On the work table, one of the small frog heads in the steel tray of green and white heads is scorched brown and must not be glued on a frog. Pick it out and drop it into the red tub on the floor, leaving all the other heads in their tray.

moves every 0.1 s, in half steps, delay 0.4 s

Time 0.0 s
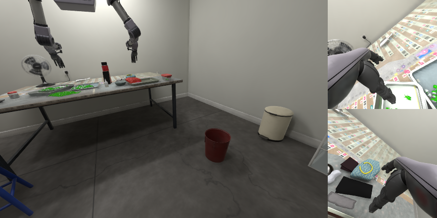C524 R403510673500600500456500590096t515488623i526605624m505606625r484606622l460602603e438446575 L213509611500600500544500410096t515512623i526395624m505394625r484394622l460398603e271455525

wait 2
Lr501511501l500502501
Lr504542494l505524507
Lr505562467l511553495
Lr503549448l512559467
Lr501520459l507536454
Lr500503481l501509467
Lr500501493l499498486
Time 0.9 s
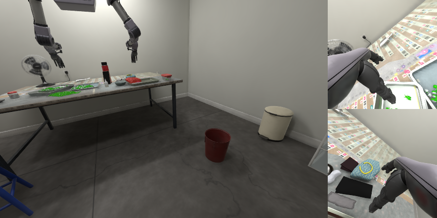C524 R403510673500600500456500590096t515488623i526605624m505606625r484606622l460602603e438446575 L213509611500600500544500410096t515512623i526395624m505394625r488440612l467428609e271455525

Lr500500495l500499494
L510506502500502500500t500496501i500503501m500504500
L522514504500508500500t500493501i499507501m500507500
L545528509500514500500t500491501i499510501m500510500
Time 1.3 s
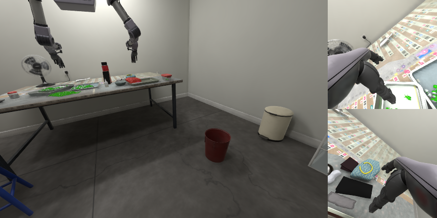C524 R403510673500600500456500590096t515488623i526605624m505606625r484606622l460602603e438446575 L213509611500600500544500410096t515512623i526395624m505394625r489461570l473462563e271455525

L563538513500520500500t500490500i499510500m500510500
L581548517500526500500t500490500i499509500m500511500
L586552519500528500500t500490500i499509500m500511500
L590556519500530500500t500489500i499510500m500511500
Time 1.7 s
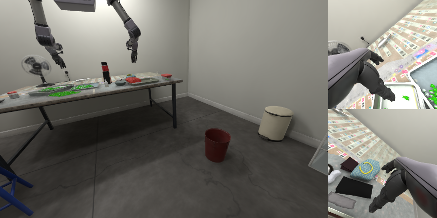C524 R403510673500600500456500590096t515488623i526605624m505606625r484606622l460602603e438446575 L218512612500600500539500408088t515505624i525403626m505401625r489460566l473463560e274456525

L590556517500530500500t500489500i499510500m500510500
L590556517502530499500t500489500i499510500m500510500
L589554520502530499500t500490500i499510500m500511500
L586552519500528500500t500491500i499506500m500505500
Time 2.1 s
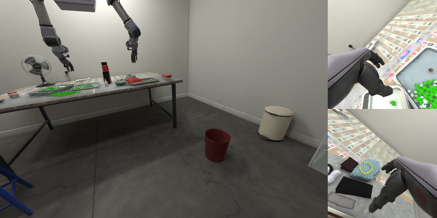C524 R403510673500600500456500590096t515488623i526605624m505606625r484606622l460602603e438446575 L236523616500600500518500402062t515492624i524415626m505415625r489460566l473463560e285457528

L578546516500526500500t500498500i499506500m500505500
L563538513499520498500t500497500
L543526510499514498500i500503499
L523514506500508500500t500491499i500505499m500504499r500500498l500500498
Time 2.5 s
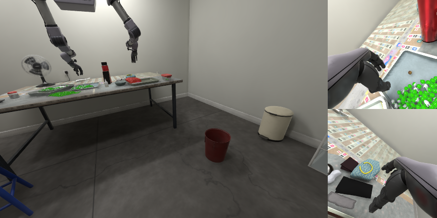C524 R403510673500600500456500590096t515488623i526605624m505606625r484606622l460602603e438446575 L256535620499600500496500400037t515479624i523427626m505428625r489460566l473463560e293456534

L509506500t500499500i500499500m500501500r500500499l500500499
Li500498500l500500501
Li500498500r500500501l500500501
Lt500501500m500499500
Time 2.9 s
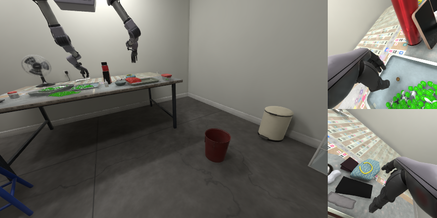C524 R403510673500600500456500590096t515488623i526605624m505606625r484606622l460602603e438446575 L266541622500600500484500401028t515475624i522432625m505431625r489460566l473463559e296455538

R500506500 L500506500
R500520500e500518500 L500520500e498518501
R500536500e500536500 L498534501e499536498
R499544498e500544500 L499544498e499544498
R500544500e498544501 L500546500e498542501
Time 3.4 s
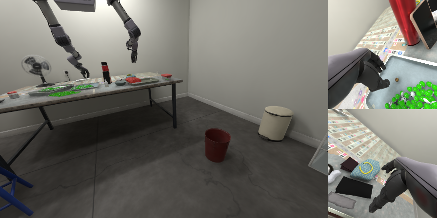C524 R403510673500600500456500590096t515488623i526605624m505606625r484606622l460602603e437446575 L266542622500600500484500401030t515476624i522431625m505431625r489460566l473463560e296455538

R500538500e503540501 L500538500e499542498
R500524500e504530500 L500524500e503534496
hold
hold
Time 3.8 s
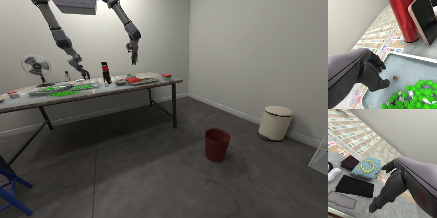C524 R403518673500600500456500590096t515488623i526605624m505606625r484606622l460602603e437454575 L266550622500600500484500401030t515476624i522431625m505431625r489460566l473463559e296464538

hold
R500502500
hold
L501506502t500498500i500502500m500502500
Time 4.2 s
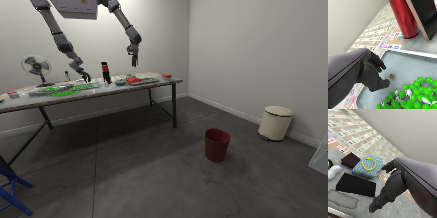C524 R403522673500600500456500590096t515488623i526605624m505606625r484606622l460602603e438458575 L266554622500600500484500401030t515476624i522431625m505431625r489460566l473463559e296468538

L507518505502500499500t500496500i500501500r500500499
L511530508t500499500m500501500r500499500
L509540509t500498500i500501500m500501500r500499500
L505542506t500501500r500500501
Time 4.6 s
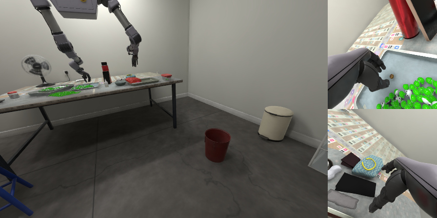C524 R403523673500600500456500590096t515488623i526605624m505606625r484606622l460602603e438458575 L266554622500600500484500401030t515476624i522431625m505431625r489460566l473463559e296468538

L503536501
L502522499
hold
Lt500499500m500501500
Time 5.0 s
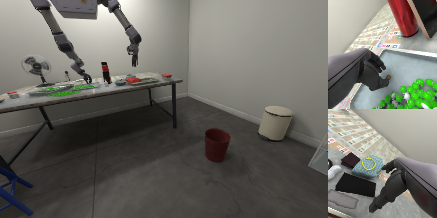C524 R404523673500600500456500590096t515488623i526605624m505606625r484606622l460602603e438458575 L268562623500600500484500401025t515473624i522432625m505433625r489459566l473463559e293466544

Lt499495500i500504500m500505500
hold
Lt499495500i500504500m500505500
L500504500t499494500i500504500m500505500
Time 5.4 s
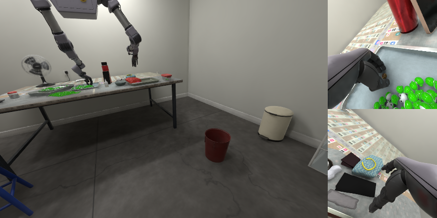C524 R403523673500600500456500590096t515488623i526605624m505606625r484606622l460602603e438458575 L268565624500600500484500401027t516475624i522433625m505433625r489460567l473463559e292465546

Lt500494500i500504500m500505500
Lt500493499i500505500m500505500
Lt499491499i500505500m500505500
Li500505500m500505500
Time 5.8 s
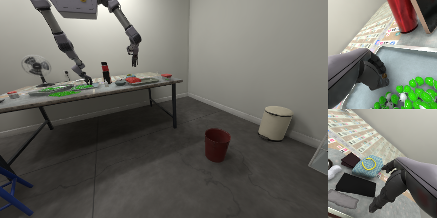C524 R403523673500600500456500590096t515488623i526605624m505606625r484606622l460602603e438458575 L268565623500600500484500401020t515473625i522437625m505438625r489460567l473463559e292465546

Lt500492499i500505500m500505500
Lt500493498i500501499m500501499r500500499
Lt501488496i500503498m500503497r500500498l500500498
Lt501482494i500505497m500505496r500500497
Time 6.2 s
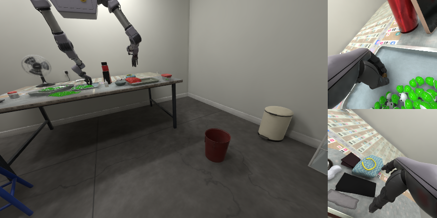C524 R403523673500600500456500590096t515488623i526605624m505606625r484606622l460602603e438458575 L268565624500600500484500401011t515470625i521443625m505445626r489460567l473463559e292465546

L502504499t501482495i499507498m500506497r500500497l500500497
Lr500500497
Lr500500497l500500498
Lr500500497l500500498
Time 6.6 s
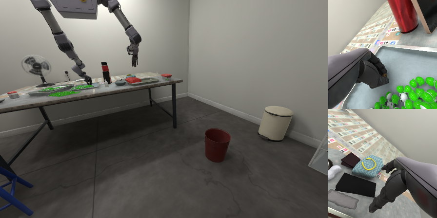C524 R403523673500600500456500590096t515488623i526605624m505606625r484606622l460602603e438458575 L268565624500600500484500401008t515468625i521444625m505446625r489460565l473463558e292465546

Lr500500497l500500498
hold
L502502499r500499497l500499498
R497488499 L502490499
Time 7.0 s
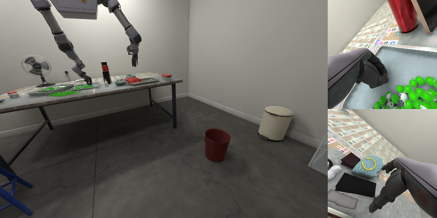C524 R403523673500600500456500590096t515488623i526605624m505606625r484606622l460602603e438458575 L268565624500600500484500401007t515467625i521444625m505446625r489460561l473463556e292465546

R494474496 L502474499
R490456494 L501448497t502485495i499508497r500499499l500499498
R483440493 L500430491
R479424490 L499422476
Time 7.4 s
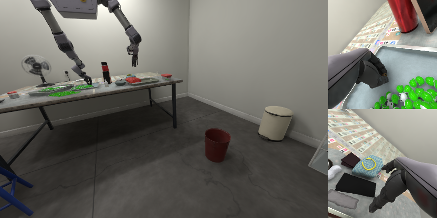C524 R403523673500600500456500590096t515488623i526605624m505606625r484606622l460602603e438458575 L268565624500600500484500401007t515467625i521444626m505446625r488459557l473462553e292466545

R478416487 L497420459
R476412488 L497426441
R476414488 L495434428
R476414488 L494438422
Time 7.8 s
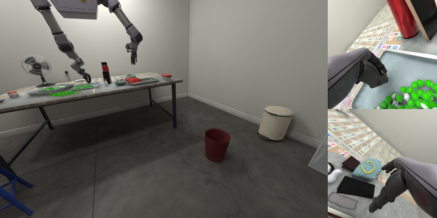C524 R400511672500600500457500590096t515488623i526605624m505606625r484606622l460602603e443455575 L268553622500600501484501401007t515467625i521444626m505446625r488458556l472461551e299468535

R477416489 L493442420
R478420491 L493446425
R480430492 L494450431
R487448493 L498462447
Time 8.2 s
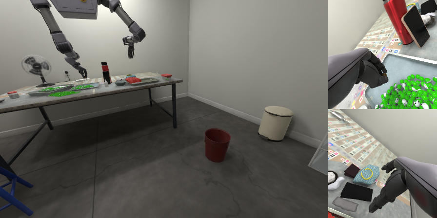C524 R395492669500600500457500590096t515488623i526605624m505606625r484606622l460602603e451448579 L267537609500600501484501401007t515467625i521444626m505446625r488458556l472461551e305470518

R491468496 L499478467
R495484498 L498488483
hold
hold
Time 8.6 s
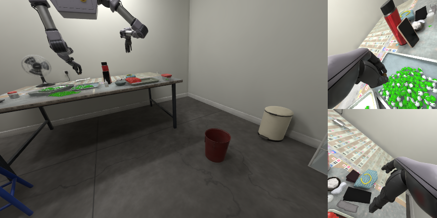C524 R391476667500600500457500590096t515488623i526605624m505606625r484606622l460602603e456441585 L266525593500600501484501401007t515467625i521444626m505446625r488458556l472461551e306469504

hold
hold
B499499500
B498496500
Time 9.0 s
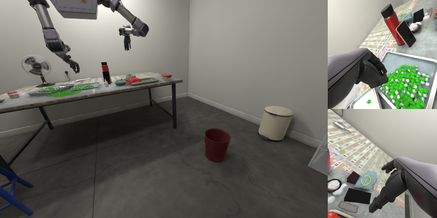C524 R390473666500600500457500590096t515488623i526605624m505606625r484606622l460602603e456440586 L266523590500600501484501401007t515467625i521444626m505446625r488458556l472461551e306469501

B496493500
B493491500
B491489500
B490485500
B488482500
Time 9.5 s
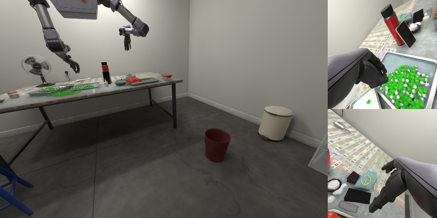C524 R391473666500600500457500590096t515488623i526605624m505606625r484606622l460602603e458440586 L267523590500600500484500401007t515467625i521444626m505446625r488458556l472461551e308469501

B486480500
B484478500
B482475500
B481472500
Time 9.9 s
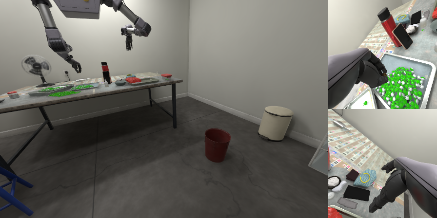C524 R398473665500600500457500590096t515488623i526605624m505606625r484606622l460602603e466440584 L273523589500600500484500401007t515467625i521444626m505446625r488458556l472461551e315469500

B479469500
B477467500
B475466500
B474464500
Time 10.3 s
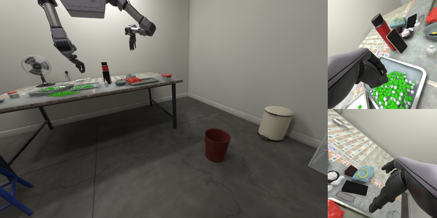C524 R410473663500600500457500590096t515488623i526605624m505606625r484606622l460602603e479440582 L286523587500600500484500401007t515467625i521444626m505446625r488458556l472461551e328469498

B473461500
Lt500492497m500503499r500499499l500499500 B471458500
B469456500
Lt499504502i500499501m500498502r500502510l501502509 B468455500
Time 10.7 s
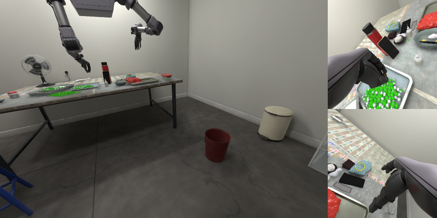C524 R428473660500600500457500590096t515488623i526605624m505606625r484606622l460602603e497440579 L304523584500600500484500401002t515464624i521445625m505447625r488458556l472461551e346469495

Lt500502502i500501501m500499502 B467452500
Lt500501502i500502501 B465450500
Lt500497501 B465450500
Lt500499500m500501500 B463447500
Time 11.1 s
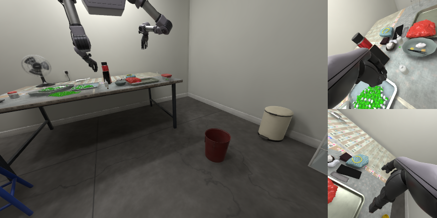C524 R450473657500600500457500590096t515488623i526605624m505606625r484606622l460602603e520440576 L326523580500600500484500401000t515458622i521448624m505451623r488457556l472460551e369469491

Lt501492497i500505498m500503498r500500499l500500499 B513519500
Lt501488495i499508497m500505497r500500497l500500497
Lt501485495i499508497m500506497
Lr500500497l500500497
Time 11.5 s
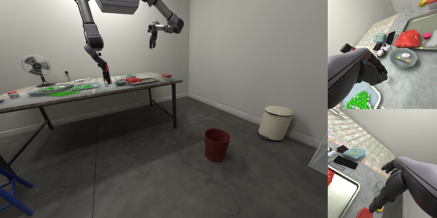C524 R473473653500600500457500590096t515488623i526605624m505606625r484606622l460602603e540440572 L349523577500600500484500401000t515460625i521448626m505450625r489460566l473463560e390469488

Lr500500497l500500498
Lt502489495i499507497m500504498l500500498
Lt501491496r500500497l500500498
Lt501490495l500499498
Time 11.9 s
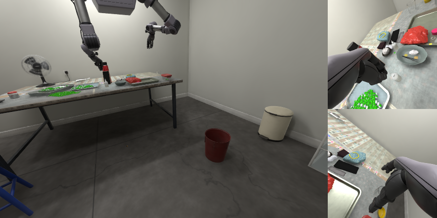C524 R464473654500600500456500590096t515488623i526606624m505606625r484606622l460602603e533440573 L339522577499600500484500401000t515457624i521449626m505451624r489460563l473463557e382469489

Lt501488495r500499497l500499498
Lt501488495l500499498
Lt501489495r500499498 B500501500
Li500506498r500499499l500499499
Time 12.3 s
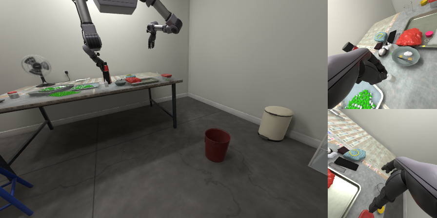C524 R468473654500600500457500590096t515488623i526606624m505606625r484606622l460602603e534440573 L343523577500600500484500401000t515458624i521449625m505451624r489459559l473463554e384469489

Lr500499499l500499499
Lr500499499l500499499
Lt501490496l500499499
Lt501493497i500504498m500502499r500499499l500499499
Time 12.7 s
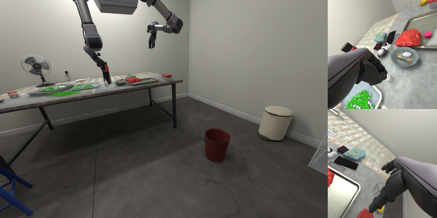C524 R468473654500600500457500590096t515488623i526606624m505606625r484606622l460602603e534440573 L343523577500600500484500401000t514457623i521449625m505451624r488458557l473461552e384469489

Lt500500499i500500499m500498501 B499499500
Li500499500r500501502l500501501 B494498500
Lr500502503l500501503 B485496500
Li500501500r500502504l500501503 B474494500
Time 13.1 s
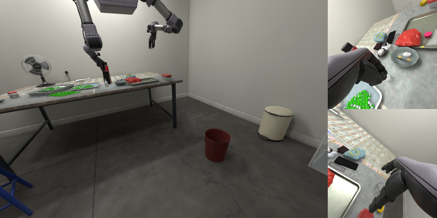C524 R468473654500600500457500590096t515488623i526606624m505606625r484606622l460602603e534440573 L343523577500600500484500401000t515457623i521449626m505452624r488457556l472460551e384469489

Lm500501500l500501502 B464491500
Lr500500502l500501501 B455488500
Li500502500l500500501 B449487500
Lm500501499l500500501 B443485500
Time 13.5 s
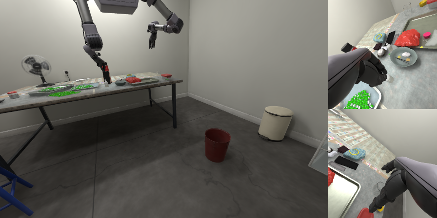C524 R470473651500600500457500590096t515488623i526606624m505606625r484606622l460602603e538440568 L346523574500600500484500401000t515459622i521447626m505450625r488458558l472461552e388469484

Lt499498500i500502499 B440484500
Lt499497500 B438484500
B437484501
B437484501
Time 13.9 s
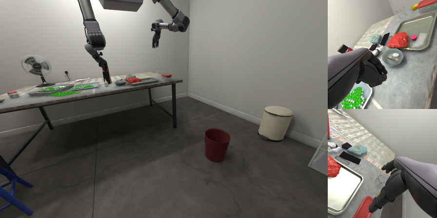C524 R484473634500600500457500590096t515488623i526606624m505606625r484606622l460602603e553440551 L360523558500600500484500401000t514459623i521448626m505450625r488459560l473461554e402469467

B439484500
Li500502499 B444485500
B451487500
Li500503499 B458489500
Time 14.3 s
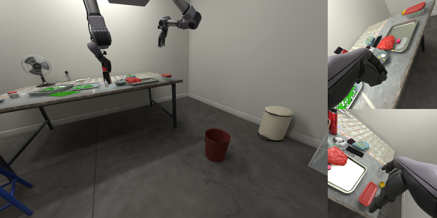C524 R503473613500600500456500590096t515488623i526606624m505606625r484606622l460602603e571440529 L378523536500600500484500401000t514459623i521448625m505450625r488459560l473461555e421469445

B467492500
B476494500
Lm500502499 B486496500
hold
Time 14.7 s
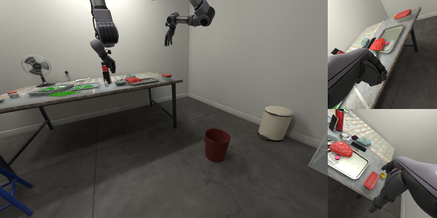C524 R517473595500600500456500590096t515488623i526606624m505606625r484606622l460602603e584440515 L393523519500600500484500401000t514459623i521448625m505450625r488459560l473461555e433469431

hold
hold
hold
hold
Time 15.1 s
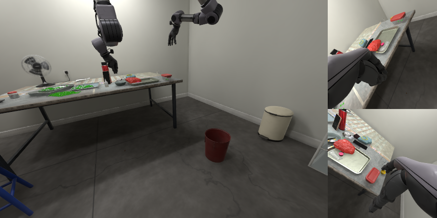C524 R525473586500600500456500590096t515488623i526606624m505606625r484606622l460602603e592440506 L401523510500600500484500401000t514459623i521449625m505450625r488459560l473461555e441469421

hold
Li500503499
R500502500 L500502500
R500508500e500508500 L500508500e500508500
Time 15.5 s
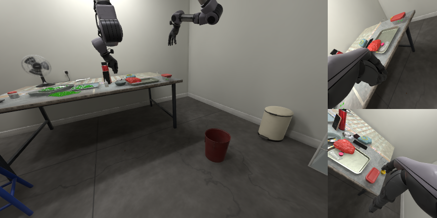C524 R525473587500600500456500590096t515488623i526606624m505606625r484606622l460602603e591440506 L401523510500600500484500401000t514459623i521449625m505450625r488459560l473461555e441469422

R500514500e501514502 L500514500e500516500
R500520500e501520502 L500520500e500522500
R500524500e501524502 L500526500e500526500
R500532500e500532500 L500532500e500534500
R500538500e500538500 L500538500e500538500
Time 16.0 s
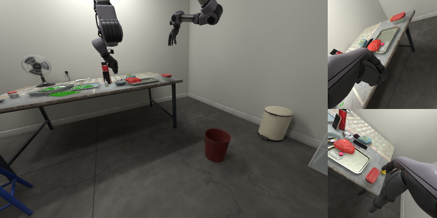C524 R525474587500600500456500590096t515488623i526606624m505606625r484606622l460602603e591442506 L401525510500600500484500401000t514459623i521449625m505450625r488459560l473461555e441471422

R500544500e496546497 L500544500e500540500
R500550500e492552493 L500548500e500540500
R500550500e492552493 L500548500e500540500
R500542500e497542499 L500542500e500540500
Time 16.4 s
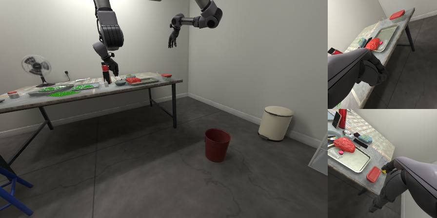C524 R525480587500600500456500590096t515488623i526606624m505606625r484606622l460602603e591449506 L401531510500600500484500401000t514459623i521449625m505450625r488459560l473461555e441477422

R500540500e500542500 L500542500e500540500
R500540500e500542500 L500540500e500542500
R499540498e500540500 L500540500e500542500
R500540500e500542500 L500542500e500542500
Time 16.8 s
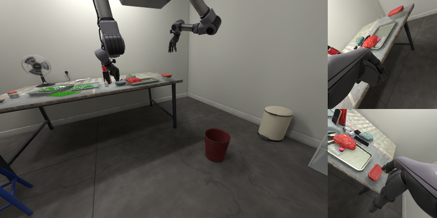C524 R525491587500600500457500590096t515488623i526606624m505606625r484606622l460602603e590459505 L401541510500600500484500401000t514459623i521449625m505450625r488459560l473461555e441486422

R500538500e501538502 L500538500e500540500
R500540500e500540500 L500540500e500540500
R500540500e500540500 L500538500e500540500
R500542500e499542498 L500542500e500542500
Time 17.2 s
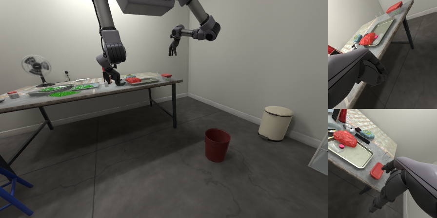C524 R525500587500600500456500590096t515488623i526606624m505606625r484606622l460602603e590469505 L401550510500600500484500401000t514459623i521449625m505450625r488459560l473461555e441495422

R500540500e500540500 L500540500e500540500
R500538500e501538502 L500538500e500540500
R500538500e501538502 L500538500e500540500
R500542500e499544498 L500544500e500542500
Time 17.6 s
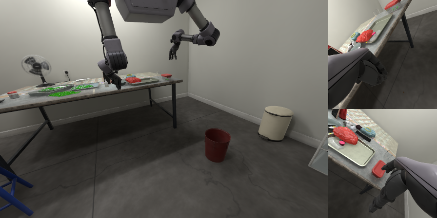C524 R525509587500600500456500590096t515488623i526606624m505606625r484606622l460602603e590477505 L401559510500600500484500401000t514459623i521449625m505450625r488459560l473461555e441504422

R500542500e500542500 L500542500e500542500
R500540500e501540502 L500538500e500542500
R500542500e500542500 L500542500e500542500
R500542500e500542500 L500542500e500542500
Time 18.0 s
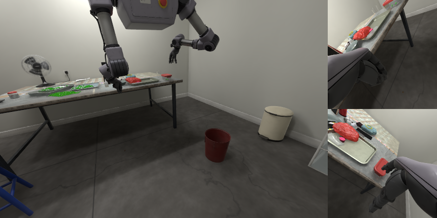C524 R525518587500600500456500590096t515488623i526606624m505606625r484606622l460602603e590486505 L401568510500600500484500401000t514459623i521449625m505450625r488459560l473461555e441513422

R500540500e501540502 L500540500e500542500
R500542500e500542500 L500542500e500542500
R500542500e500542500 L500542500e500542500
R500544500e499544498 L500542500e500542500
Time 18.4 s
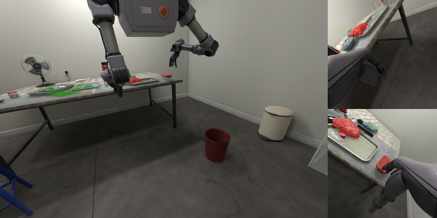C524 R525527587500600500456500590096t515488623i526606624m505606625r484606622l460602603e590496505 L401577510500600500484500401000t514459623i521449625m505450625r488459560l473461555e441522422

R500540500e500540500 L500540500e500540500
R500540500e500540500 L500542500e500540500
R500538500e501540502 L500540500e500542500
R500540500e501540502 L500540500e500542500
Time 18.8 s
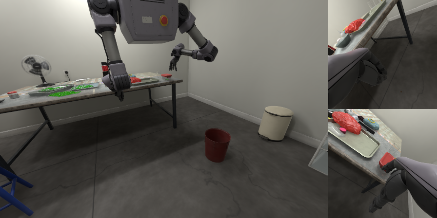C524 R525536587500600500456500590096t515488623i526606624m505606625r484606622l460602603e590505505 L401587510500600500484500401000t514459623i521449625m505450625r488459560l473461555e441532422

R500540500e501540502 L500540500e500542500
R500542500e499542498 L500542500e500542500
R500540500e500542500 L500540500e500540500
R500542500e500542500 L500540500e500540500
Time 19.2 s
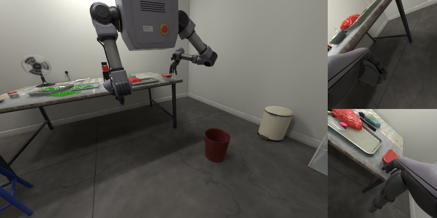C524 R525545587500600500456500590096t515488623i526606624m505606625r484606622l460602603e590514505 L401595510500600500484500401000t514459623i521449625m505450625r488459560l473461555e441541422

R500542500e500542500 L500540500e500542500
R500542500e500542500 L500542500e500542500
R500540500e500540500 L500540500e500540500
R500540500e500540500 L500542500e500540500
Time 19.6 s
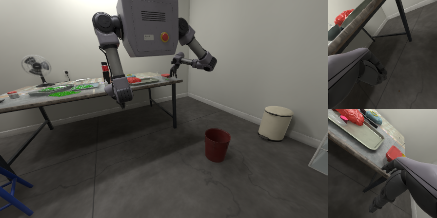C524 R525554587500600500456500590096t515488623i526606624m505606625r484606622l460602603e590523505 L401604510500600500484500401000t514459623i521449625m505450625r488459560l473461555e441550422

R500540500e500540500 L500540500e500540500
R500536500e504536503 L500536500e500540500
R500532500e507530505 L500532500e502540499
R500524500e508524507 L500526500e502536499
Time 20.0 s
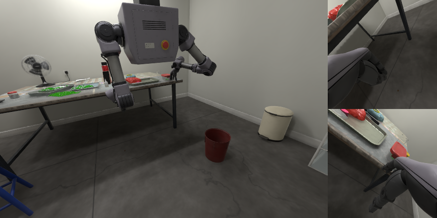C524 R525563587500600500456500590096t515488623i526606624m505606625r484606622l460602603e590532505 L401614510500600500484500401000t514459623i521449625m505450625r488459560l473461555e441559422

R500518500e505518504 L500518500e500524500
R500512500e501510502 L500512500e500512500
hold
hold
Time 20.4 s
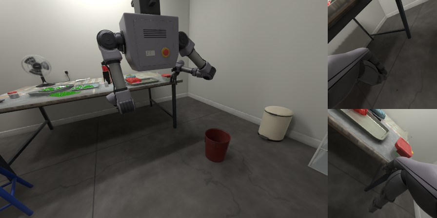C524 R525571587500600500456500590096t515488623i526606624m505606625r484606622l460602603e591539506 L401621510500600501484501401000t514459623i521449625m505450625r488459560l473461555e441567422

hold
R501504502
R500510500e500510500 L500508500e500508500
R500518500e500518500 L500518500e500518500
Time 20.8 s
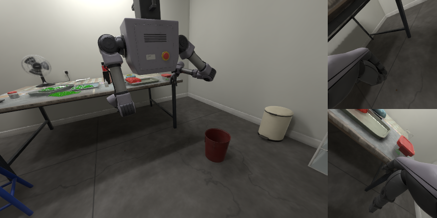C524 R525573587500600500456500590096t515488623i526606624m505606625r484606622l460602603e591540506 L401623510500600500484500401000t514459623i521449625m505450625r488459560l473461555e441569422

R500528500e501526502 L500528500e500528500
R500536500e501536502 L500536500e500536500
R500544500e499544498 L500544500e500542500
R500552500e493552495 L500552500e500542500
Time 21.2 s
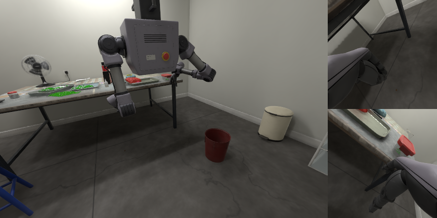C524 R525575587500600500456500590096t515488623i526606624m505606625r484606622l460602603e591542506 L401625510500600500484500401000t514459623i521449625m505450625r488459560l473461555e441571422

R500552500e490554494 L500552500e500542500
R500544500e496546497 L500544500e500540500
R500542500e499542498 L500542500e500540500
R500538500e501538502 L501538502e500540500
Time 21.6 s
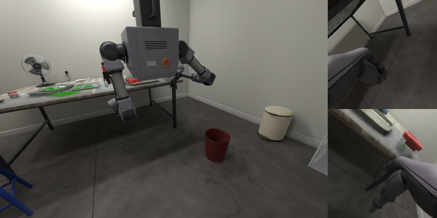C524 R525584587500600500456500590096t515488623i526606624m505606625r484606622l460602603e591552506 L401635510500600500484500401000t514459623i521449625m505450625r488459560l473461555e441579422

R500538500e500540500 L500538500e500540500
R500538500e501538502 L500538500e500540500
R500542500e500542500 L500542500e500542500
R500544500e499544498 L500544500e500542500
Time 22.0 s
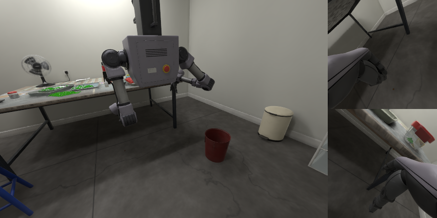C524 R525594587500600500456500590096t515488623i526606624m505606625r484606622l460602603e590561505 L401644510500600500484500401000t514459623i521449625m505450625r488459560l473461555e441588422

R500542500e500542500 L500542500e500542500
R499540498e500542500 L500542500e500542500
R500542500e499542498 L500542500e500540500
R500540500e500540500 L500540500e500540500
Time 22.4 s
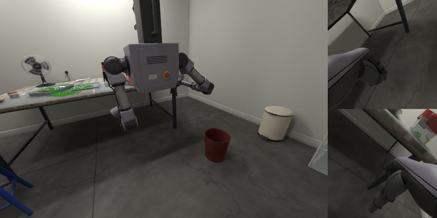C524 R525603587500600500456500590096t515488623i526606624m505606625r484606622l460602603e590570505 L401653510500600500484500401000t514459623i521449625m505450625r488459560l473461555e441597422

R500540500e500540500 L500540500e500540500
R500540500e500540500 L500540500e500540500
R500538500e500540500 L500538500e500540500
R500538500e501538502 L500538500e500540500
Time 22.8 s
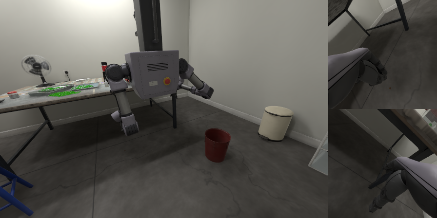C524 R525612587500600500456500590096t515488623i526606624m505606625r484606622l460602603e590579505 L401662510500600500484500401000t514459623i521449625m505450625r488459560l473461555e441606422

R500538500e501538502 L500538500e500540500
R500542500e500542500 L500542500e500542500
R500542500e500542500 L500542500e500542500
R500540500e501540502 L500540500e500542500
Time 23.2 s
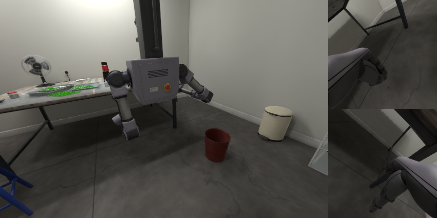C524 R525621587500600500456500590096t515488623i526606624m505606625r484606622l460602603e590588505 L401671510500600500484500401000t514459623i521449625m505450625r488459560l473461555e441615422

R500536500e505534504 L500536500e500542500
R500526500e511524508 L500526500e502538499
R500516500e507514505 L500516500e502524499
hold
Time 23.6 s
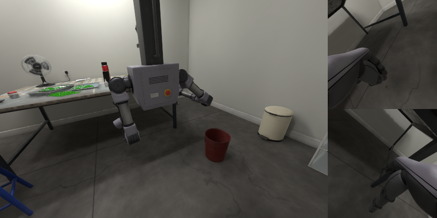C524 R525630587500600500456500590096t515488623i526606624m505606625r484606622l460602603e590597505 L401680510500600500484500401000t514459623i521449625m505450625r488459560l473461555e441624422

L500502500
hold
hold
hold
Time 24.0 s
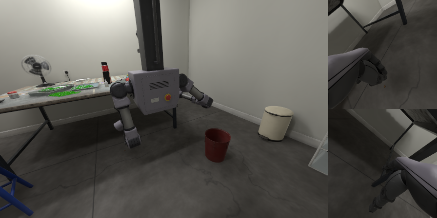C524 R525633587500600500456500590096t515488623i526606624m505606625r484606622l460602603e592601506 L401684510500600501484501401000t514459623i521449625m505450625r488459560l473461555e441630422

B501501499
B505505495
B512514486
B521523475
B529532465
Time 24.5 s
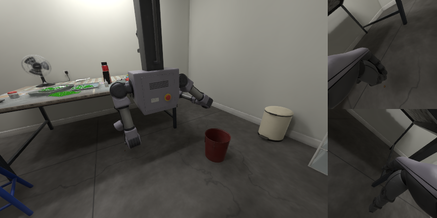C524 R525633587500600500456500590096t515488623i526606624m505606625r484606622l460602603e591601506 L401684510500600500484500401000t514459623i521449625m505450625r488459560l473461555e441630422

B536539458
B541544453
B542545451
B543545451
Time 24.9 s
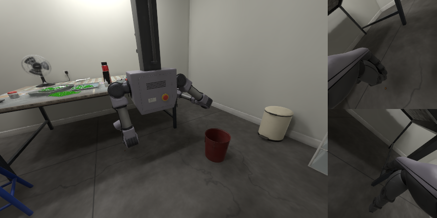C524 R524633587500600500461500592096t515488623i526606624m505606625r484606622l460602603e583601502 L396684517500600500479500402000t514459623i521449625m505450625r488459560l473461555e427630428

B541543452
B536538457
B530532464
B524526472
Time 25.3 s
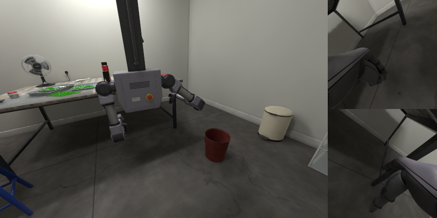C524 R517634588500600500475500597096t515488623i526606624m505606625r484606622l460602603e564601496 L380684538500600500465500406000t514459623i521449625m505450625r488459560l473461555e399630446

B516517481
B507507492
hold
hold
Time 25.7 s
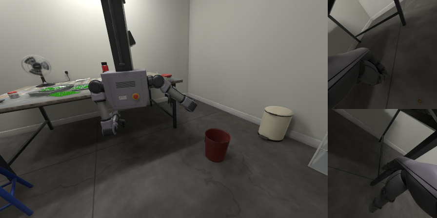C524 R512634591500600500487500599096t515488623i526606624m505606625r484606622l460602603e549601492 L370684557500600500454500411000t514459623i521449625m505450625r488459560l473461555e380630461

hold
hold
hold
hold
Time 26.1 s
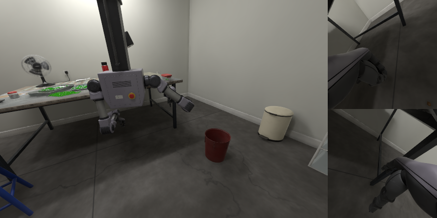C524 R512633591500600500490500599096t515488623i526606624m505606625r484606622l460602603e547601492 L369684561500600500452500412000t514459623i521449625m505450625r488459560l473461555e377630464

hold
hold
hold
L497514495
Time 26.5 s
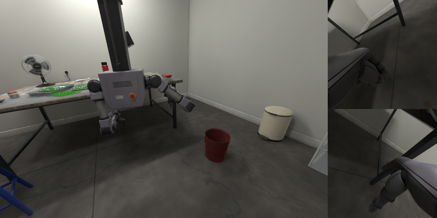C524 R512634591500600500489500599096t515488623i526606624m505606625r484606622l460602603e548601492 L369684561500600500452500412000t514459623i521449625m505450625r488459560l473461555e378630464

L495530487t499501500i500499500m500497500r500501502l500500501
L497554472t499510501i501491501m500488501r500501504l500501503
L496572462t499516501i502483500m500482501r500501505l500501504
L496584457t500515501m500485500l500501504
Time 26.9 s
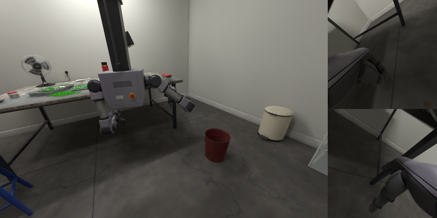C524 R513633590500600500489500599096t515488623i526606624m505606625r484606622l460602603e548601492 L370684560500600500452501412000t514459623i521449625m505450625r488459560l473461555e377630463

L495590455t501509500i501490500r500500502
L494592454
L493590456t501501500i500499500
L495592455
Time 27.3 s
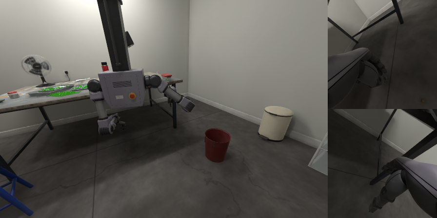C524 R512634591500600500489500599096t515488623i526606624m505606625r484606622l460602603e548601492 L369697554500600500452500412019t513470624i522437625m505436626r489460565l473462558e375629459

L495590455
L494582458t501500500
L494574462
L497556472
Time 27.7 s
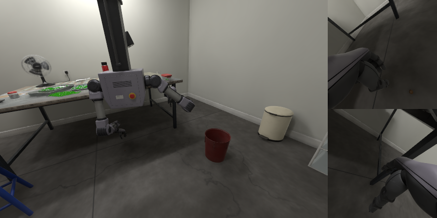C524 R512633591500600500489500599096t515488623i526606624m505606625r484606622l460602603e548601492 L368718544500600500452500412030t514476624i522431625m505431625r489460566l473463560e372628458

L498536483498502501500
L501516493
L502504499500500500500
L500500500
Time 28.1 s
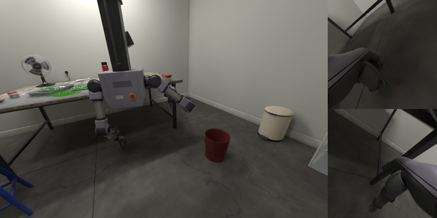C524 R512634591500600500489500599096t515488623i526606624m505606625r484606622l460602603e548601492 L366735535500600500452500412030t515476624i522431625m505431625r489460566l473463560e369629462

hold
L500502500t500498500i500502500m500501500
L505512502t500497500
L510526502t501492498i500504499m500503499r500500498l500500498
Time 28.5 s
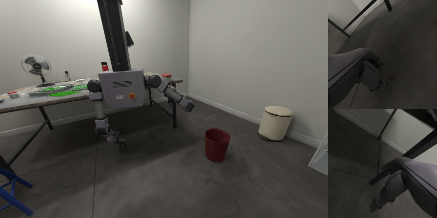C524 R512633591500600500489500599096t515488623i526606624m505606625r484606622l460602603e548601492 L367738534500600500452500413030t515476624i522431625m505431625r489460566l473463560e369630463

L512538501t500499500i500501500m500501500r500501500l500500499
L510542502i500499500r500500501
L504538500l500500501
L500526500
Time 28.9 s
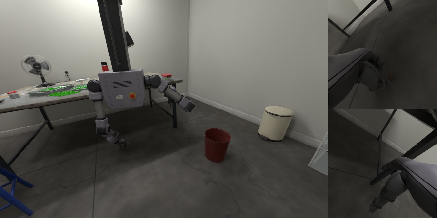C524 R512634590500600500489500599096t515488623i526606624m505606625r484606622l460602603e548601492 L367740534500600500452500413026t515474624i522433625m505432625r489460566l473463560e369630466

L499514498
hold
hold
Lt500498500i500501500m500501500
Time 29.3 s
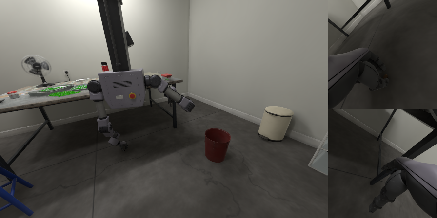C524 R512633591500600500489500599096t515488623i526606624m505606625r484606622l460602603e548601492 L369749534500600500452500412025t515473624i522432625m505433625r489460566l473463559e367631475

Lt500495500i500504500m500504500
Lm500504500
Lt500496500i500504500m500504500
Lt500496500i500504500m500504500
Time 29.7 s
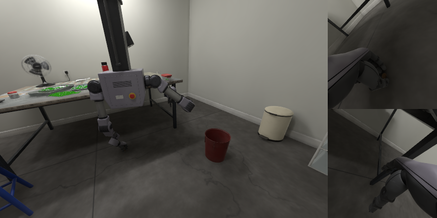C524 R512634591500600500489500599096t515488623i526606624m505606625r484606622l460602603e548601492 L369750534500600500452500413026t515473624i522432625m505433625r489460566l473463559e367631476

Lt500496500i500504500m500504500
Lt500496500i500504500m500505500
Lt500496500i500505500m500505500
Lt500496500i500505500m500505500
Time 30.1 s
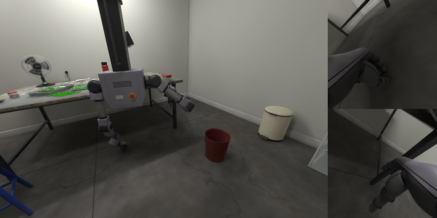C524 R512634591500600500489500599096t515488623i526606624m505606625r484606622l460602603e548601492 L369750534500600500452500413016t515468624i522437625m505437625r489460566l473463559e367631475

Lt500501500i500505500m500499500
Li500505500
Lt500494498i500501499m500504498
Lt501488497i500502498m500506498r500500497l500500498
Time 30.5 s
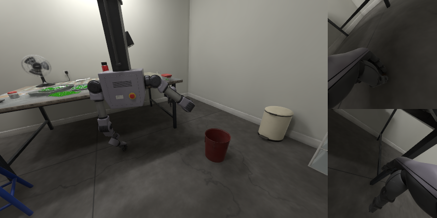C524 R512634591500600500489500599096t515488623i526606624m505606625r484606622l460602603e548601492 L369750534500600500452500413007t515464625i521442625m505442626r489460566l473463559e367631475

Li500502498m500507498
Li500503499m500508497r500500497l500500497
Lt500494498i500501500r500500497
Lr500500497l500500498
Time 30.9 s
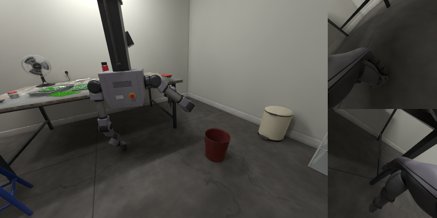C524 R512634591500600500489500599096t515488623i526606624m505606625r484606622l460602603e548601492 L369750534500600500452500413005t515464624i521446625m505441626r489460566l473463559e367631475

Ll500499498
Lr500499499
L500500500
L500486500
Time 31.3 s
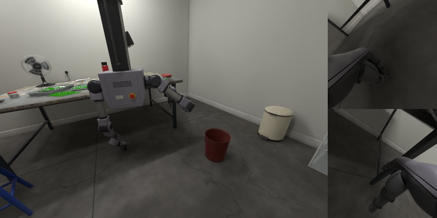C524 R512634591500600500489500599096t515488623i526606624m505606625r484606622l460602603e548601492 L369750534500600500452500413002t516462624i521447624m505441626r489460562l473463556e367631475

L500466500
L500440500t500495499m500502500
L500420500t501495498i500502499m500500501
L500406504t500503502i500499501m500498502r500501506l500501505
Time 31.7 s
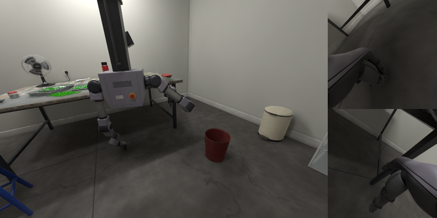C524 R512634591500600500489500599096t515488623i526606624m505606625r484606622l460602603e548601492 L369749534500600500452500413001t516461624i521447624m505443625r488459560l473462555e368631473

L499400512t500500501i500502501m500502501
L496398518t500499501
L496396522t500496499i500502499m500503499r500500501
L496396522t501490497i500505498m500505498r500500498l500499498
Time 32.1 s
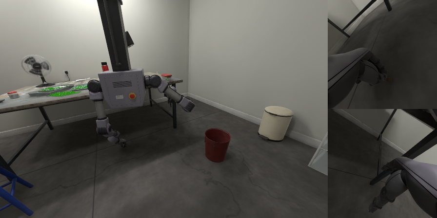C524 R512634591500600500489500599096t515488623i526606624m505606625r484606622l460602603e548601492 L369735534500600500451500413000t515457623i521446624m505448624r488459561l473462555e371629458

L497434513t501492497m500504498r500500497l500500497
L500478504t500496499i500503499m500502499r500500497
Lr500500497l500500498
L500500500r500500497l500499498
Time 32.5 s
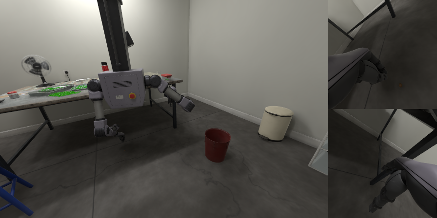C524 R512634591500600500489500599096t515488623i526606624m505606625r484606622l460602603e548601492 L368715538500600500452500413000t515459624i521447626m505449625r489460566l473463559e373626450

L499508498t500498499i500500499m500499500r500500499
L498522496t500507500i501493501m500491501r500500502l500500502
L497542495t500516500i501486500m500485500r500500505l500501504
L495562491t500517500i501486500m500484500l500501504
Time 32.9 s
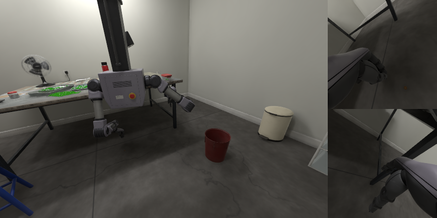C524 R512634591500600500489500599096t515488623i526606624m505606625r484606622l460602603e548601492 L368706539500600500452500412000t515458624i521447625m505450625r489460562l473462556e373625448

L493578490i501490500m500489500
L492586488t500505500
L492584488
L495578489
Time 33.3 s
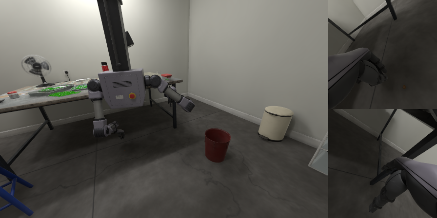C524 R512634591500600500489500599096t515488623i526606624m505606625r484606622l460602603e548601492 L367713538500600500451500413015t515468624i522438625m505439625r489460565l473462558e372626451

L496560493
L497542495
L498522496
hold
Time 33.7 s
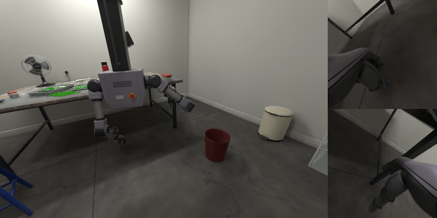C524 R512634591500600500489500599096t515488623i526606624m505606625r484606622l460602603e548601492 L366729536500600500451500413030t515476624i522431626m505431625r489460566l473463559e369628458

hold
L500502500t500499500i500501500m500501500
L506512499t500497500i500502500
L510524502t501493499i500504499m500503499r500500499l500500499
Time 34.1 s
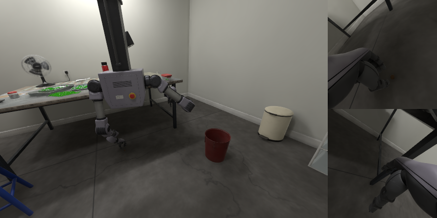C524 R512633591500600500489500599096t515488623i526606624m505606625r484606622l460602603e548601492 L365740535500600500452500413030t515476624i522431626m505431625r489460566l473463559e367630465

L513536503t500499500i500501500m500501500r500500501l500499500
L511544503l500500501
L507538501r500500501l500500501
L500528500
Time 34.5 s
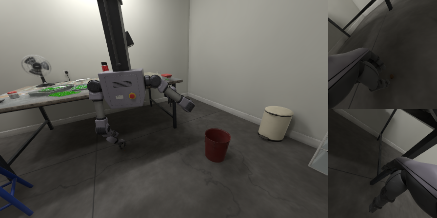C524 R512634591500600500489500599096t515488623i526606624m505606625r484606622l460602603e548601492 L366741534500600500452500413027t515474624i522432625m505432625r489460566l473463559e368630467

hold
L499504498
L501502497
Lt500497500i500504500m500504500
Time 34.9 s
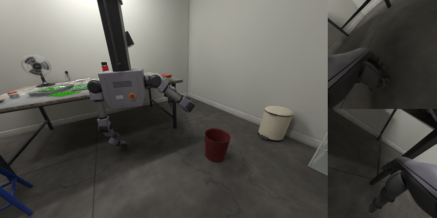C524 R512633591500600500489500599096t515488623i526606624m505606625r484606622l460602603e548601492 L368750535500600500452500413026t515473624i522432626m505432625r489460567l473462560e366631478

Lt500495500i499505500m500505500
Li499506500m500505500
Lt500495500i499507499m500505500
Lt500496500i499508499m500505500
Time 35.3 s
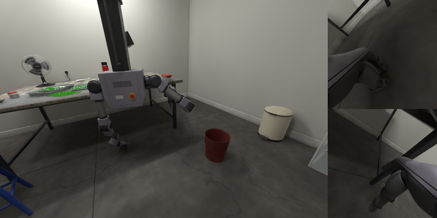C524 R512634591500600500489500599096t515488623i526606624m505606625r484606622l460602603e548601492 L367751535500600500452500412025t515474624i522433626m505433625r489460567l473462560e366631478

Lt500496500i499508499m500505500
Lt500496500i499506500m500505500
Lt500501500i500501500m500501500
Lt500495498i500503498m500503498r500500499l500500499
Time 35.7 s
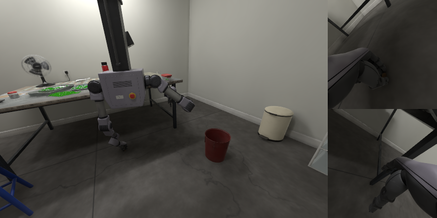C524 R512633591500600500489500599096t515488623i526606624m505606625r484606622l460602603e548601492 L368751535500600500452500413013t515468624i522439626m505440625r489460567l473462560e366631478

Lt501489496i500505497m500504497r500500497l500500497
Lt501486495i499507497m500506497
Lr500500497l500500497
Lr500500497l500500498
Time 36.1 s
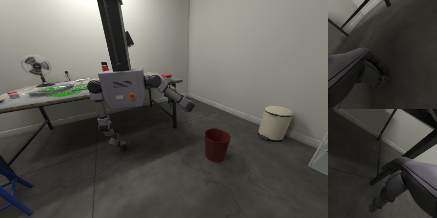C524 R512633591500600500489500599096t515488623i526606624m505606625r484606622l460602603e548601492 L368751535500600500452500413009t515467624i521442626m505443626r489460566l473462560e366631478

Lr500500497l500500498
Lr500500497l500500498
hold
Lt501493498i500504499m500504498r500499497l500499498
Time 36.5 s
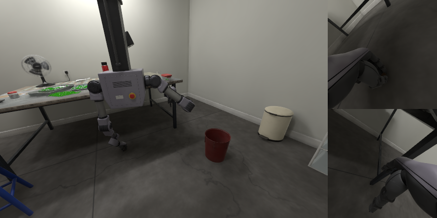C524 R512634591500600500489500599096t515488623i526606624m505606625r484606622l460602603e548601492 L367751535500600500452500413007t515465623i521442625m505443625r489460562l473462556e366631478

L502492499l500499498
L502474499r500499498l500499498
L502452499t501492498r500499498
L500428500
L499412503t501490497i500506498m500505498r500499499l500499499
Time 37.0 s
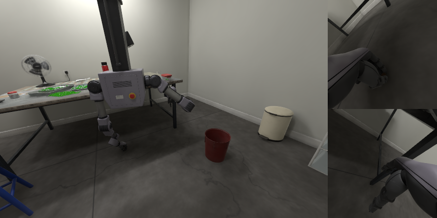C524 R512634591500600500489500599096t515488623i526606624m505606625r484606622l460602603e548601492 L367751535500600500452500413007t515465624i521442625m505443625r488459558l473462553e366631477

L497404508t501488496
L497396515i499506498m500506498l500499499
L498398519t501487496i499507498
L497392521
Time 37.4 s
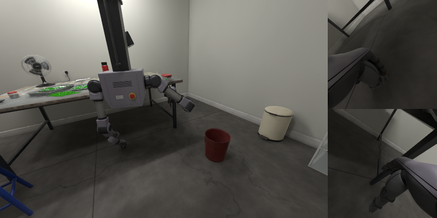C524 R512634591500600500489500599096t515488623i526606624m505606625r484606622l460602603e548601492 L368738535500600500451500413007t515465624i521442625m505443625r488458556l473461552e370629462

L497392521m500506497
L497392521
L497396521
L497392521
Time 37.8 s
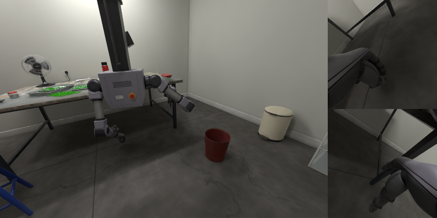C524 R512634591500600500489500599096t515488623i526606624m505606625r484606622l460602603e548601492 L367716538500600500452500412007t515464624i521443625m505443625r488457556l472460551e372626450

L497392521
L497396520
L497402520
L497422517
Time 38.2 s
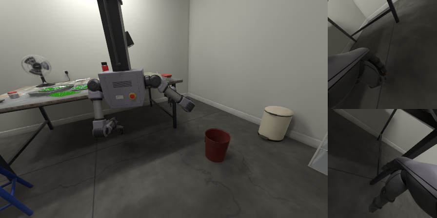C524 R512634591500600500489500599096t515488623i526606624m505606625r484606622l460602603e548601492 L366692542500600500452500412006t515465624i521443625m505443625r488457556l472460551e373625447

L499444512
L501470506
L501486502t501492497i500504498m500504498
hold
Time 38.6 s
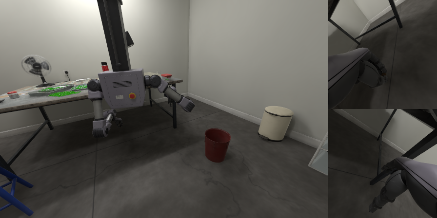C524 R512634591500600500489500599096t515488623i526606624m505606625r484606622l460602603e548601492 L366670547500600500452500412006t515465624i521443625m505443625r488457556l472460551e372626449

hold
hold
B500499500
B499496499
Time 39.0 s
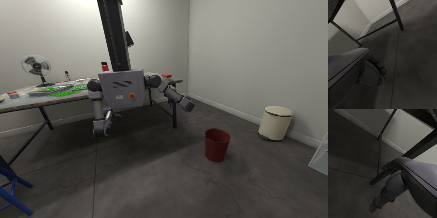C524 R512634591500600500489500599096t515488623i526606624m505606625r484606622l460602603e548601492 L366664548500600500452500412007t515465624i521443625m505443625r488457556l472460551e371626451

B498491499
B497486498
B496481497
B494477496
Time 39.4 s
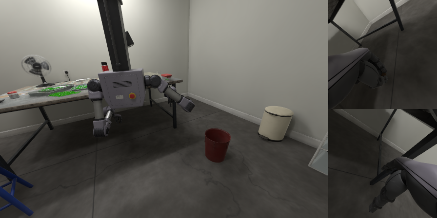C524 R513634591500600500490500599096t515488623i526606624m505606625r484606622l460602603e548601492 L366664548500600500451500413007t515465624i521442625m505443625r488457556l472460551e372626451

B493473496
B492468495
B492464494
B491460494
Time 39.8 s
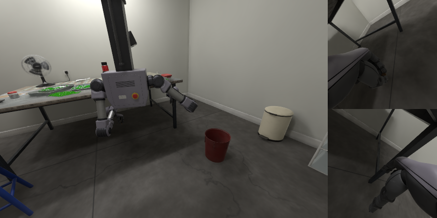C524 R522633589500600500490500600096t515488623i526606624m505606625r484606622l460602603e556601490 L375664547500600500451500413007t515465624i521442625m505443625r488457556l472460551e380626450

B490457493
B488453492
B488450492
B487445492
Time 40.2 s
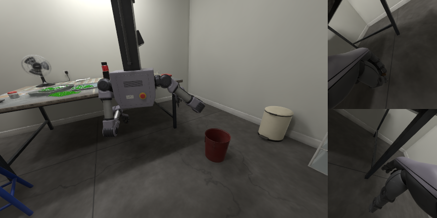C524 R540634585500600500492500600096t515488623i526606624m505606625r484606622l460602603e572601486 L392664546500600500449500414007t515465624i521442625m505443625r488457556l472460551e395626449

B486441491
B485440491
B485438490
B485436490
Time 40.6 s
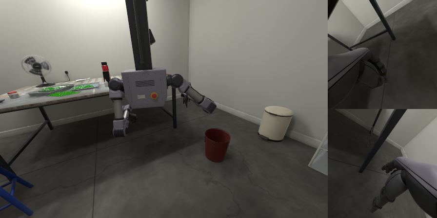C524 R564634579500600500495500600096t515488623i526606624m505606625r484606622l460602603e595601479 L415664544500600500447500415007t515465624i521442625m505443625r488457556l472460551e417626447

B484433489
B483431489
B483430489
B483429489
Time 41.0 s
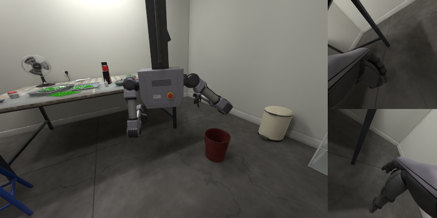C524 R596634572500600500497500600096t515488623i526606624m505606625r484606622l460602603e623601471 L446664540500600500445500417007t515465624i521442625m505443625r488457556l472460551e444626443

B482429489
B482429489
B483428488
B483428488
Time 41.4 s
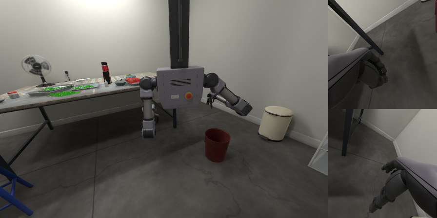C524 R631633561500600500501500600096t515488623i526606624m505606625r484606622l460602603e654601460 L480664535500600500442500419007t515465624i521442625m505443625r488457556l472460551e475626439

B483429489
B482428489
B483429489
B483431489
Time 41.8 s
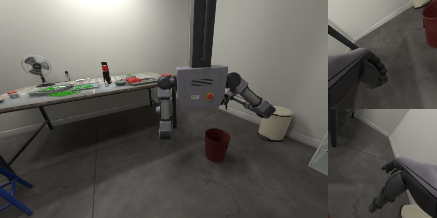C524 R665634550500600500504500600096t515488623i526606624m505606625r484606622l460602603e685601447 L514664529500600500439500421007t515465624i521442625m505443625r488457556l472460551e505626433

B484434490
B484435490
L496500502 B485437490
B486441490
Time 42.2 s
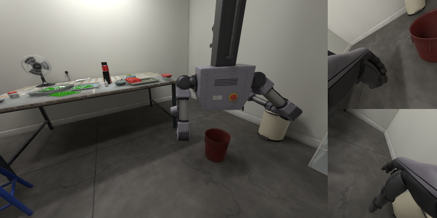C524 R700633537500600500508500600096t515488623i526606624m505606625r484606622l460602603e716601434 L548664522500600500436500423007t515465624i521442625m505443625r488457556l472460551e535626426

B486443491
B487446492
Lt502492498 B488449492
B489452492
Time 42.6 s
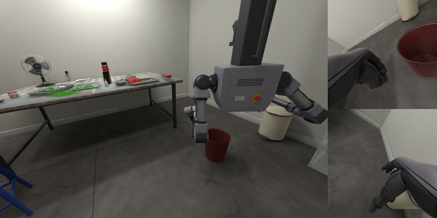C524 R726633527500600500510500599096t515488623i526606624m505606625r484606622l460602603e736601425 L573664515500600500434500425007t515465624i521442625m505443625r488457556l472460551e555626420

B490457493
B490461494
B491465495
B493469495
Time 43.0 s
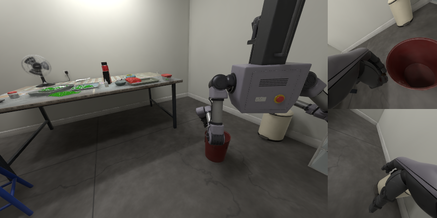C524 R754633515500600500513500599096t515488623i526606624m505606625r484606622l460602603e764601411 L601664508500600500432500426007t516465624i521442625m505443625r488457556l472460551e583626412

B494473496
B495477496
B496483497
B497487498
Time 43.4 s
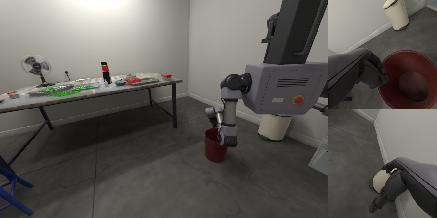C524 R770634507500600500515500599096t515488623i526606624m505606625r484606622l460602603e779601403 L617664502500600500431500428007t516465624i521442625m505443625r488457556l472460551e598626407

B498492499
B499496499
hold
hold
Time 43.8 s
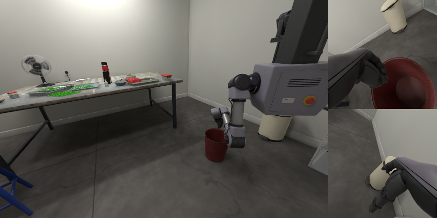C524 R779633503500600500516500599096t515488623i526606624m505606625r484606622l460602603e787601399 L626664500500600500430500428007t516465624i521442625m505443625r488457556l472460551e606626405

Lt500491497i500504499
hold
L502500499
hold
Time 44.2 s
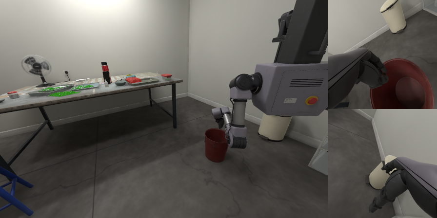C524 R780634502500600500516500599096t515488623i526606624m505606625r484606622l460602603e788601398 L627664500500600500430500428007t516465624i521442625m505443625r488457556l472460551e607626405

hold
hold
L496512502
L493526504
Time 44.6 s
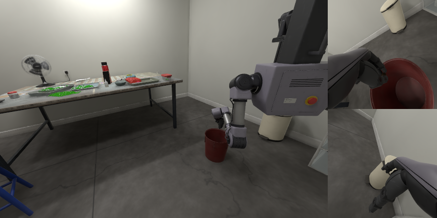C524 R780634502500600500516500599096t515488623i526606624m505606625r484606622l460602603e788601398 L627664500500600500430500428007t515465624i521442625m505443625r488457556l472460551e607626405

L488540504
L487548505
L488542504
L493528504
L496516502t500491497i500506498m500505498
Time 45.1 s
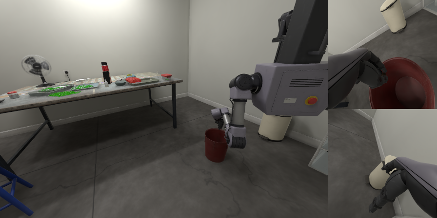C524 R780634502500600500516500599096t515488623i526606624m505606625r484606622l460602603e788601398 L626667500500600500430500428007t515465624i521442625m505443625r488457556l472460551e605626405

hold
hold
Lt501493498i500504499m500504498
Lt500498500i500501500m500501500
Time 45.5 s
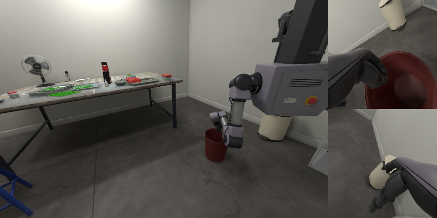C524 R780634502500600500516500599096t515488623i526606624m505606625r484606622l460602603e788601398 L624676501500600500430500428007t515465624i521442625m505443625r488457556l472460551e602626405

Lt500501500i500499500m500499500
hold
Li500499500m500499500
Lt500501500i500499500m500499500
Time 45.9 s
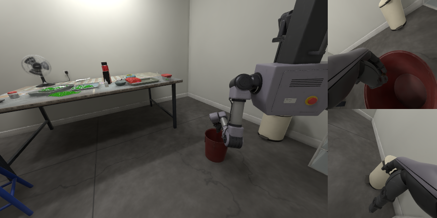C524 R780634502500600500516500599096t515488623i526606624m505606625r484606622l460602603e788601398 L624676501500600500430500428007t515465624i521442625m505443625r488457556l472460551e602626405

Lt500503500i500497500m500497500
Lt500506500i501493500m500492500r500501503l500501502
Lm500493500r500502506l500501504
Lm500496500r500503507l500501504
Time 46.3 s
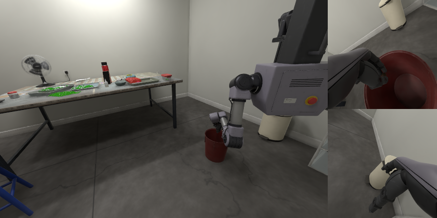C524 R780634502500600500516500599096t515488623i526606624m505606625r484606622l460602603e788601398 L624676501500600500430500428010t515467624i522441625m505441625r488457556l472460551e602626405

L500498500r500501506l500501505
L500486500t500504501i500496500m500497500r500500504l500501504
L500472500t500507501i501493500m500493500l500501504
L500454500t500510500i501490500m500490500
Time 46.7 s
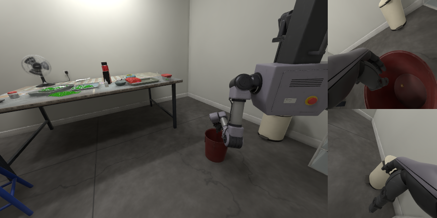C524 R780634502500600500516500599096t515488623i526606624m505606625r484606622l460602603e788601398 L624676501500600500430500428023t515472624i522434625m505434625r489459560l473461553e602626405

L500438500t500511500i501490500m500489500r500500501
L500432500t500509500i501491500m500491500
L498438501
L498450501i500498500
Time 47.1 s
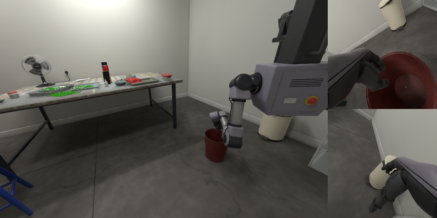C524 R780634502500600500516500599096t515488623i526606624m505606625r484606622l460602603e788601398 L624672501500600500430500428034t515477625i523429625m505429625r489460565l473462559e601626405

L500468500
L502486499
L502496499
hold
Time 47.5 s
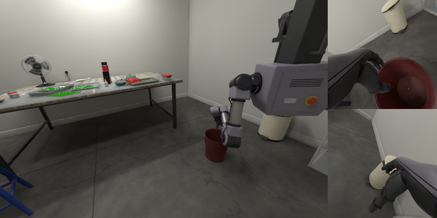C524 R780634502500600500516500599096t515488623i526606624m505606625r484606622l460602603e788601398 L624658501500600500430500428054t515487625i524418625m505418625r489460566l473462559e599626407

hold
hold
hold
hold
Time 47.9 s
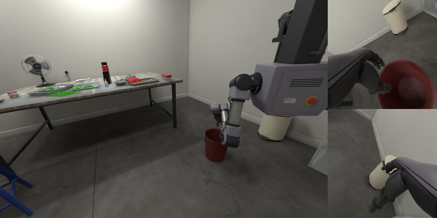C524 R780634502500600500516500599096t515488623i526606624m505606625r484606622l460602603e788601398 L624655501500600500430500428055t514488625i524418625m505418625r489460566l473462559e599626408

hold
hold
hold
hold
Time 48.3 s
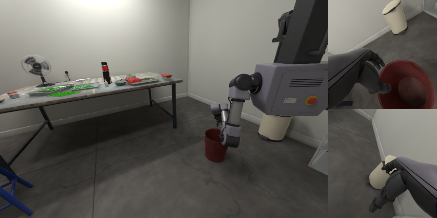C524 R780634502500600500516500599096t515488623i526606624m505606625r484606622l460602603e788601398 L624655501500600500430500428055t514488625i524418625m505418625r489460566l473462559e599626408

hold
hold
hold
hold
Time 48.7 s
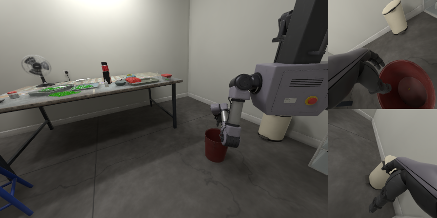C524 R780634502500600500516500599096t515488623i526606624m505606625r484606622l460602603e788601398 L624655501500600500430500428055t514488625i524418625m505418625r489460566l473462559e599626408

done
